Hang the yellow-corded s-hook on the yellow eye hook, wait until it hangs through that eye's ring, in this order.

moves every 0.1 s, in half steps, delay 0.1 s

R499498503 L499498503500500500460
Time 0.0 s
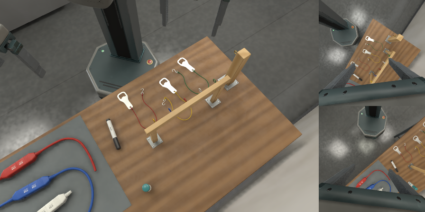C568 R393632332500600500596500472128e333581391 L515619356500600500596500472128e433567373

L493512499500494500460
L486534493500482500460
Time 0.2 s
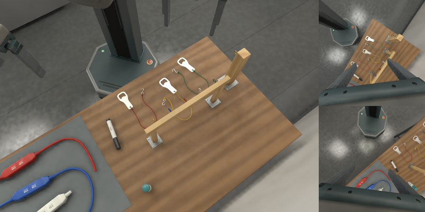C568 R393632332500600500596500472128e333581391 L515620356500600500596500473088e433567373

L481554487502464499460
L478562486504446498460
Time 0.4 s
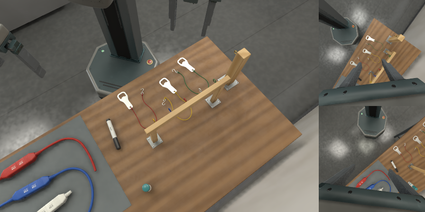C568 R393632332500600500596500472128e333581391 L514622355500600500597500477062e432568372

L478560486504432498500
L481558487503422497500
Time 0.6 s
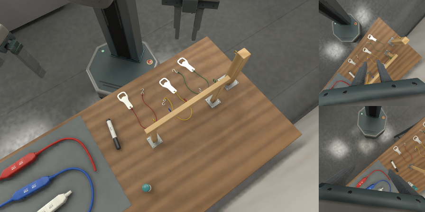C568 R393632332500600500596500472128e334581391 L512629353501600502600499497037e430576367

R498498505 L482554489503418497500
L482554490503416497500
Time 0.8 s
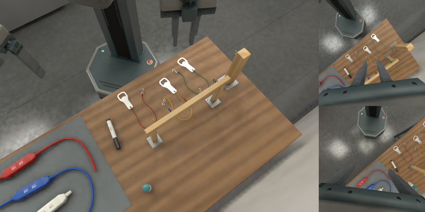C568 R393632332500600500596500472128e334581391 L511632352501600502599499513037e429579365

L482554490503414497500e484582461
L483556488505414496500e486582465
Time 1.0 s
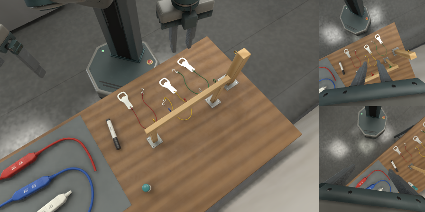C568 R393632332500600500596500472128e333581391 L509636351502600503594497535037e427586362

L483558488505414496500
L483558488504414494500
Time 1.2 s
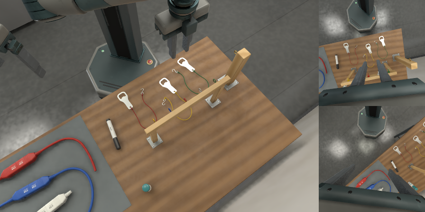C568 R393632332500600500596500472128e333581391 L508642350502600505579495561037e426595358

L484560490502414495500
L484560490501414493500e481570482
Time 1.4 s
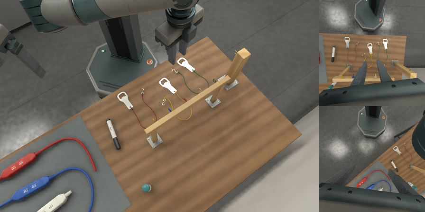C568 R393632332500600500596500472128e333581391 L507647349502600507563494577037e425602355

L484560490501414493500e482552490
L484560490503414492500
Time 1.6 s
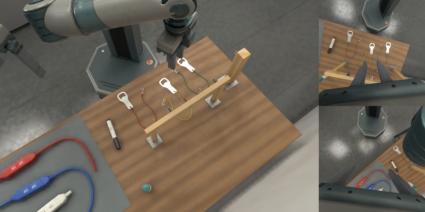C568 R393632332500600500596500472128e333581391 L506652348502600507543492590037e424607354

L482560490503414492500
L483562492503414492500
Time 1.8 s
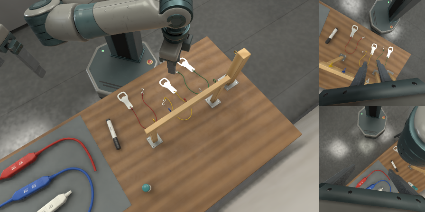C568 R393632332500600500596500472128e333581391 L504657347503600509521491597037e422611353

L485562491502414490500e484560494
L487562491502414490500e486546498
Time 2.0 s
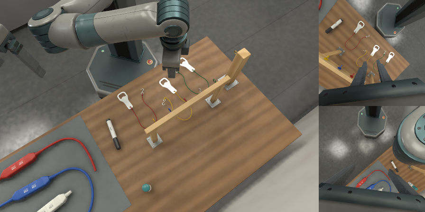C568 R393632332500600500596500472128e333581391 L503662346503599510497490599037e421617352

L488562492501414488500e485546500
L488562492501414488500e486560498
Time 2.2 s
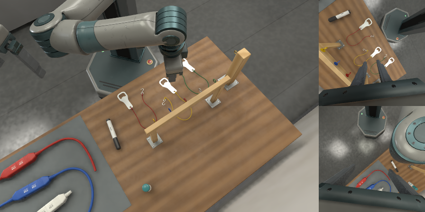C568 R393632332500600500596500472128e333581391 L503666345503599512480489597037e421618352

L487562495501414488500e491574495
L487562495501414488500e494576496
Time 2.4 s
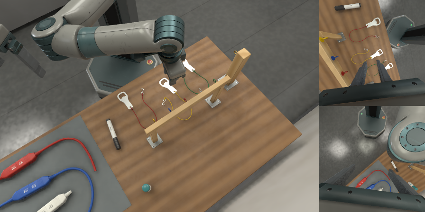C568 R393632332500600500596500472128e333581391 L502672344503599513452490587037e419625352

Re503504497 L489562496500416487500
L489562496500416487500
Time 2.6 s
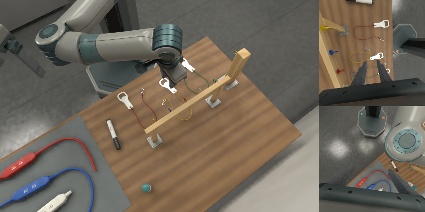C568 R393633332500600500596500472128e334581391 L501677343503599514433492574037e419631352

L490566498500416487500e486544504
L490576498500416487500e484546507
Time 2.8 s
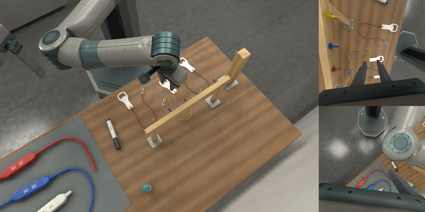C568 R393632332500600500596500472128e333580391 L500682343503599515418494557037e418636352

L491588500500426487500e484554509
L493600503501444488500e487572510
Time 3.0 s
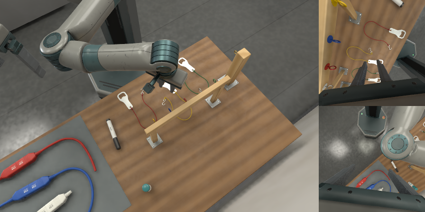C568 R393632332500600500596500472128e333580391 L499687343503599516409496542037e417637352

L494600507501466493500
R499498503 L496590511
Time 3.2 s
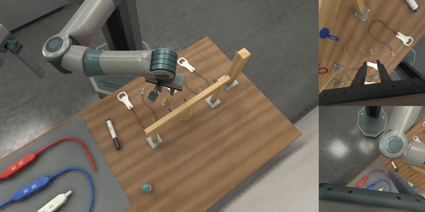C568 R393632332500600500596500472128e333581391 L499697343504598518403499526037e416645353

L498564510
L499536507497498499500
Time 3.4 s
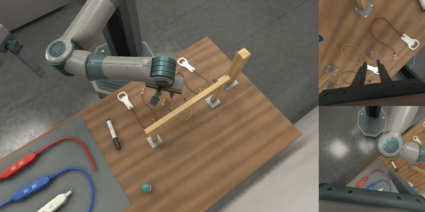C568 R393632332500600500596500472128e333581391 L499702343504598518403499523037e416647354

hold
L499502503
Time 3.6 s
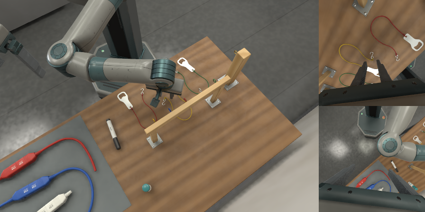C568 R393632332500600500596500472128e333581391 L499705344504598517403500523037e416650354

L499498503500500500500
hold
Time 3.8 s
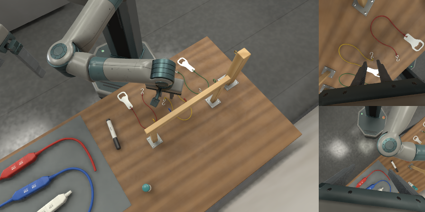C568 R393632332500600500596500472128e333581391 L499706344504598517403500523037e415650354

hold
L500504504
L501514506
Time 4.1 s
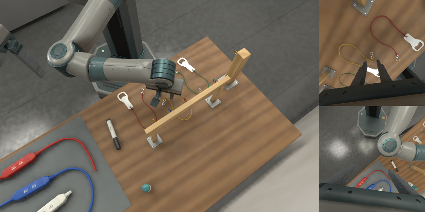C568 R393632332500600500596500472128e333581391 L499706344504598517403500523037e415650354

L502522508
L502526508
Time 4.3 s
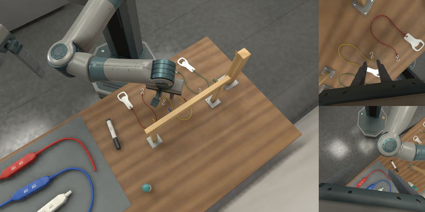C568 R393632332500600500596500472128e333581391 L499707344504598517403500523037e415652355

L501522506
L501518506
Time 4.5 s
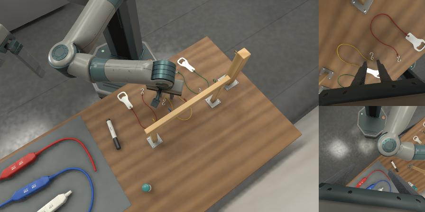C568 R393632332500600500596500472128e333581391 L499709344504598517403500523037e415652355

L500510504
hold
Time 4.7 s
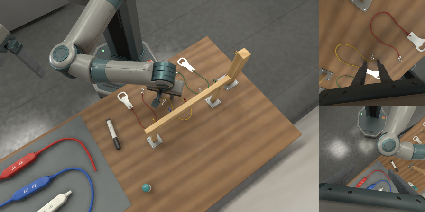C568 R393632332500600500596500472128e333581391 L499711345504598517403500523037e415654355

hold
hold
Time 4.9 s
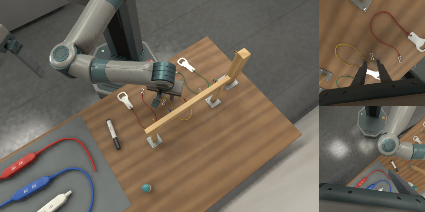C568 R393632332500600500596500472128e333581391 L499711345504598517403500523037e415654355

L499504503500500500463
hold
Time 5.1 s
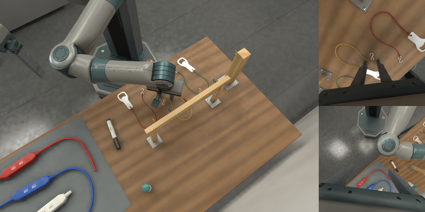C568 R393632332500600500596500472128e333581391 L499711345504598517403500523037e415654355

hold
hold
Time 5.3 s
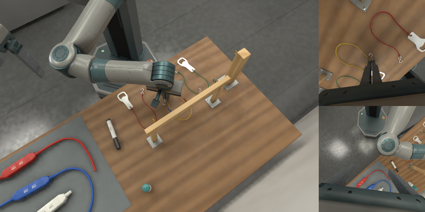C568 R393632332500600500596500472128e333581391 L499711345505598517403501523004e415654355

hold
hold
L498478501
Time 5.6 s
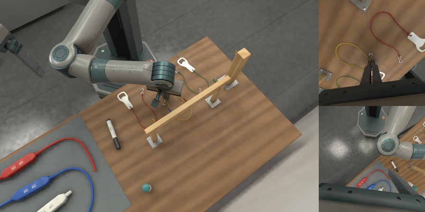C568 R393632332500600500596500472128e333581391 L499711345504598517403500523004e415654355

L497452497
L488418488497498499500
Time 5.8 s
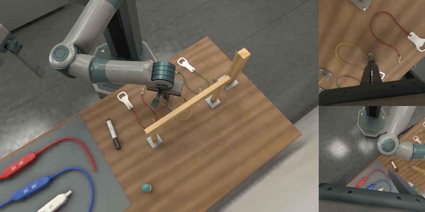C568 R393632332500600500596500472128e333581391 L499709345504598517403500523004e415653355

L478396477495498498500
L465386457488496492500
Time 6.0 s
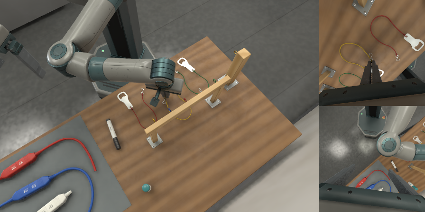C568 R393632332500600500596500472128e333581391 L498702343504599516403501522004e414648355

L455384435481494487500
L445392413475492483500
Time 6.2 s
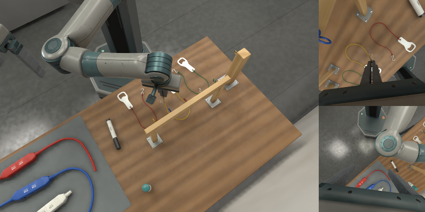C568 R393632332500600500596500472128e333581391 L495693339507599512402504521004e411643356

L440400402469490481500e448484535
Re500504496 L445414398467490480500e462526528
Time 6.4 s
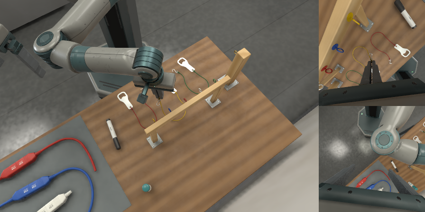C568 R393632332500600500596500472128e333580391 L490684331512599505402511518004e407640359

L451428402468492482500e480552518
L467446414474494486500e494546507
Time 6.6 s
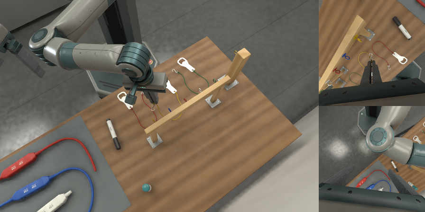C568 R393632332500600500596500472128e333580391 L487679325516599499402516515004e405641360

L481456430482496490500
L493472457
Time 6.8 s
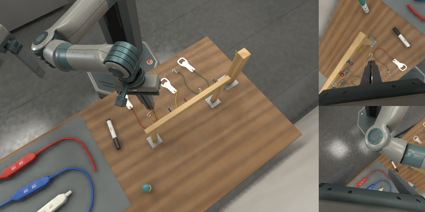C568 R393632332500600500596500472128e333581391 L484675316521597491403522511004e404646361

L497484479495500498500
hold
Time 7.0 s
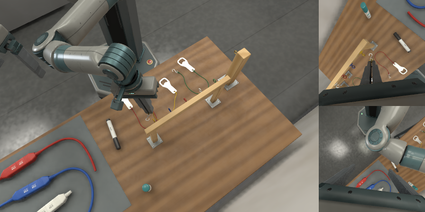C568 R393632332500600500596500472128e333581391 L484673314522597490403523511004e405645360

hold
hold
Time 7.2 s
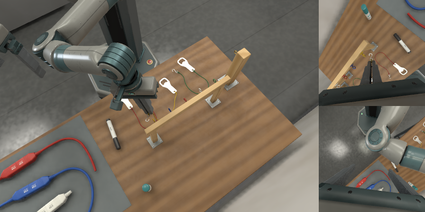C568 R393632332500600500596500472128e333581391 L484673313522597489403523511004e405645360

hold
hold
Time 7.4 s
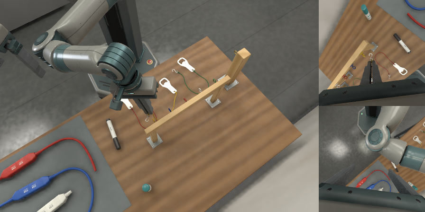C568 R393632332500600500596500472128e333581391 L484673313522597489403523511004e405645360

hold
L500496504
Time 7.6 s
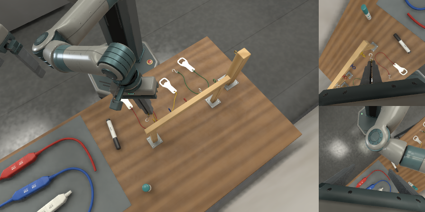C568 R393632332500600500596500472128e333581391 L484673313522597489403523511004e405645360

hold
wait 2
L506494499
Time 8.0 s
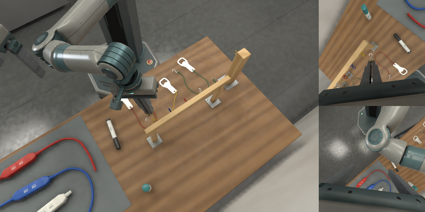C568 R393632332500600500596500472128e333581391 L484673314522597489403523511004e405645360

L513490494
L519490494500502500500
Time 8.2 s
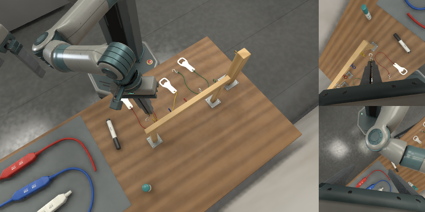C568 R393632332500600500596500472128e333581391 L484672313522597489403523511004e405645360

L520492495
L518494501
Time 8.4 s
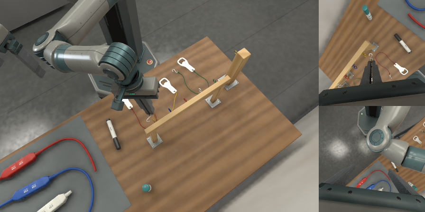C568 R393632332500600500596500472128e333581391 L486672313522597489403523511004e407644359

L512494503498500501500
L508496507498494501500
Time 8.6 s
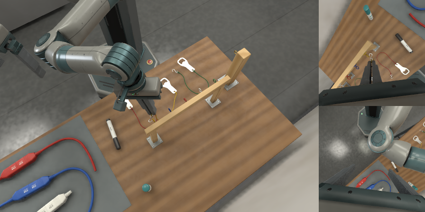C568 R393632332500600500596500472128e333581391 L487671312522597489403523512004e408644358

L504498509496488502500
L499500512494478507500
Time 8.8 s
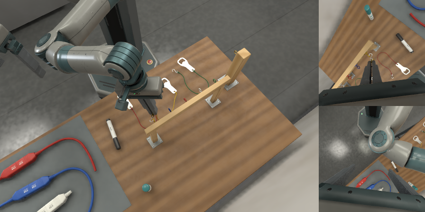C568 R393632332500600500596500472128e333581391 L488671313522597489403523511004e408644358

L494502511493470510500
L492502510492466510500
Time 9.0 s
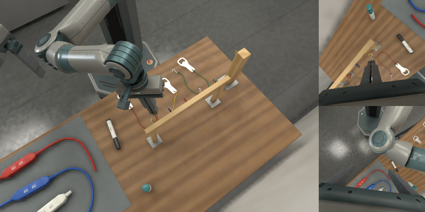C568 R393632332500600500596500472128e333581391 L488672313521597489402521504004e408644358

L491500509493468510500
L492500506496476506500
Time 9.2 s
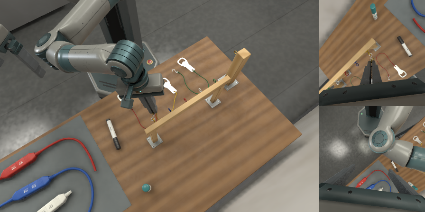C568 R393632332500600500596500472128e333581391 L487672314519598489402518495004e408643358

hold
hold
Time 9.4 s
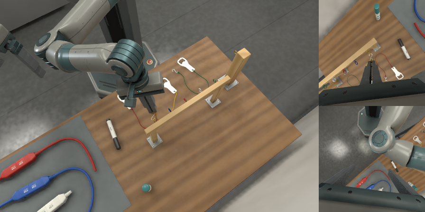C568 R393632332500600500596500472128e333581391 L487672314518598489402517488004e408643358

hold
hold
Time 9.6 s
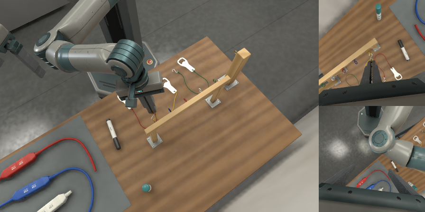C568 R393632332500600500596500472128e333581391 L486672314518598489402516486004e408643358

L499498503500500500520
hold
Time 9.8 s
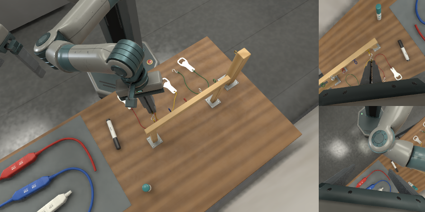C568 R393632332500600500596500472128e333581391 L486672314518598489402516486004e408643358

hold
hold
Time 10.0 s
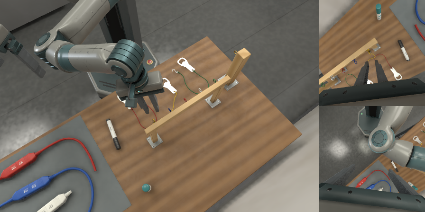C568 R393632332500600500596500472128e333581391 L486672314518598489402516486024e408643358

L499496503
L500488504
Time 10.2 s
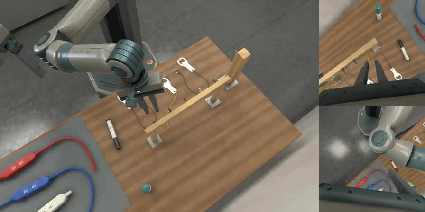C568 R393632332500600500596500472128e333581391 L486672314518598489402516486024e408643358

L496478506498500501516
L493458508
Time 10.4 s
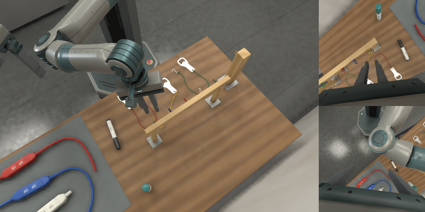C568 R393632332500600500596500472128e333581391 L486671315518598489402516486029e408643358

L489440509500500500540
L485422511500500500540
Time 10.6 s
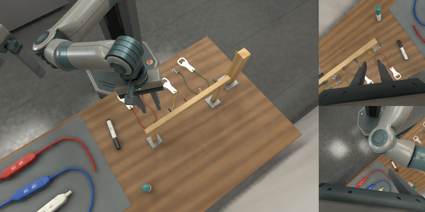C568 R393632332500600500596500472128e333581391 L486667315518598488402516486068e408640358

L483412512500500500540
L485420511500500500530
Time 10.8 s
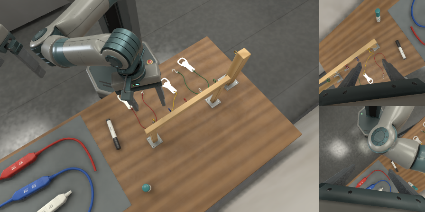C568 R393632332500600500596500472128e333581391 L484661316518598489402516486108e408636358

L489434509
L493458508
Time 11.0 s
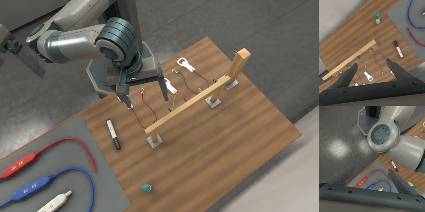C568 R393632332500600500596500472128e333581391 L483655316518598489402516486110e408632358

hold
hold
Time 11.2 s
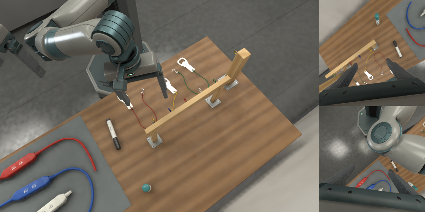C568 R393632332500600500596500472128e333581391 L483653317518598489402516486110e408631358

hold
hold
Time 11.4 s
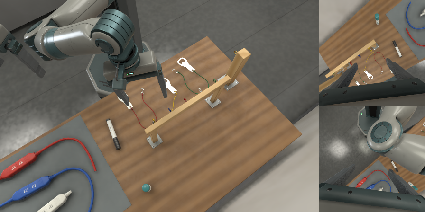C568 R393632332500600500596500472128e333581391 L483653317518598489402516486110e408631358

hold
hold
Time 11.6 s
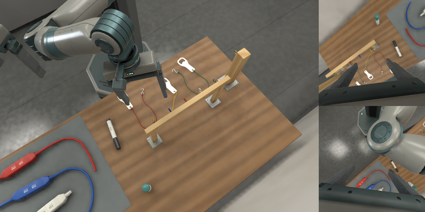C568 R393632332500600500596500472128e333581391 L483653317518598489402516486110e408631358

hold
hold
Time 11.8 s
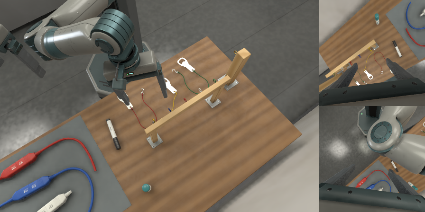C568 R393632332500600500596500472128e333581391 L483653317518598489402516486110e408631358

hold
hold
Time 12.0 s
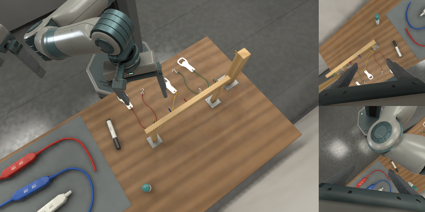C568 R393632332500600500596500472128e333581391 L483653317518598489402516486110e408631358

hold
hold
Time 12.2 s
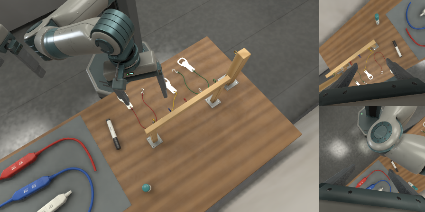C568 R393632332500600500596500472128e333581391 L483653317518598489402516486110e408631358

hold
hold
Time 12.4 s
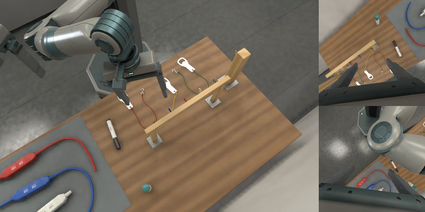C568 R393632332500600500596500472128e333581391 L483653317518598489402516486110e408631358

hold
hold
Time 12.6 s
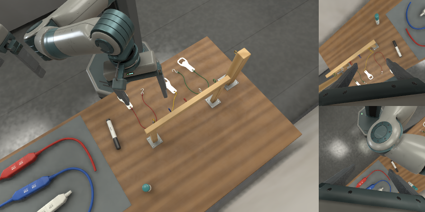C568 R393632332500600500596500472128e333581391 L483653317518598489402516486110e408631358

hold
hold
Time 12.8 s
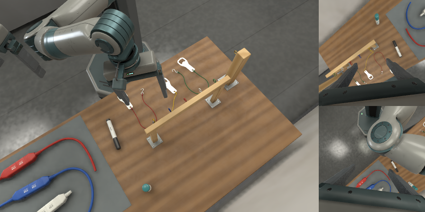C568 R393632332500600500596500472128e333581391 L483653317518598489402516486110e408631358

hold
hold
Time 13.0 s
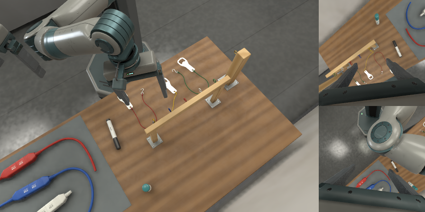C568 R393632332500600500596500472128e333581391 L483653317518598489402516486110e408631358

hold
hold
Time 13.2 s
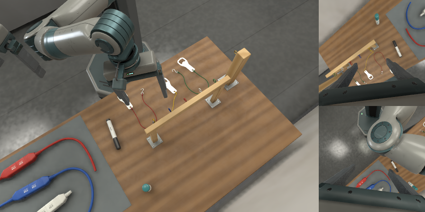C568 R393632332500600500596500472128e333581391 L483653317518598489402516486110e408631358

hold
hold
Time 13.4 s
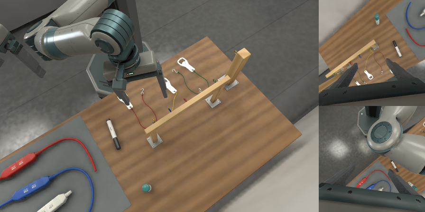C568 R393632332500600500596500472128e333581391 L483653317518598489402516486110e408631358

hold
hold
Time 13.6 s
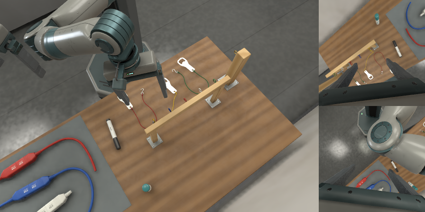C568 R393632332500600500596500472128e333581391 L483653317518598489402516486110e408631358

hold
hold
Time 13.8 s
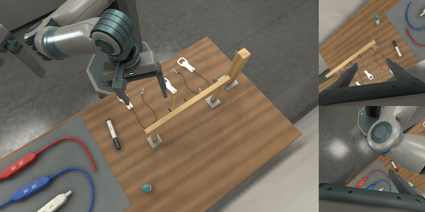C568 R393632332500600500596500472128e333581391 L483653317518598489402516486110e408631358

hold
hold
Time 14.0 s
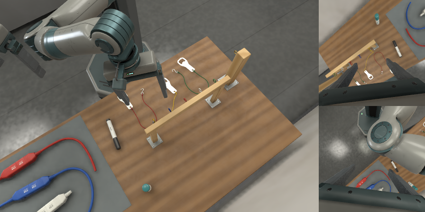C568 R393632332500600500596500472128e333581391 L483653317518598489402516486110e408631358

hold
hold
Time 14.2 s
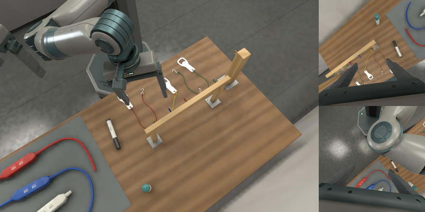C568 R393632332500600500596500472128e333581391 L483653317518598489402516486110e408631358

done
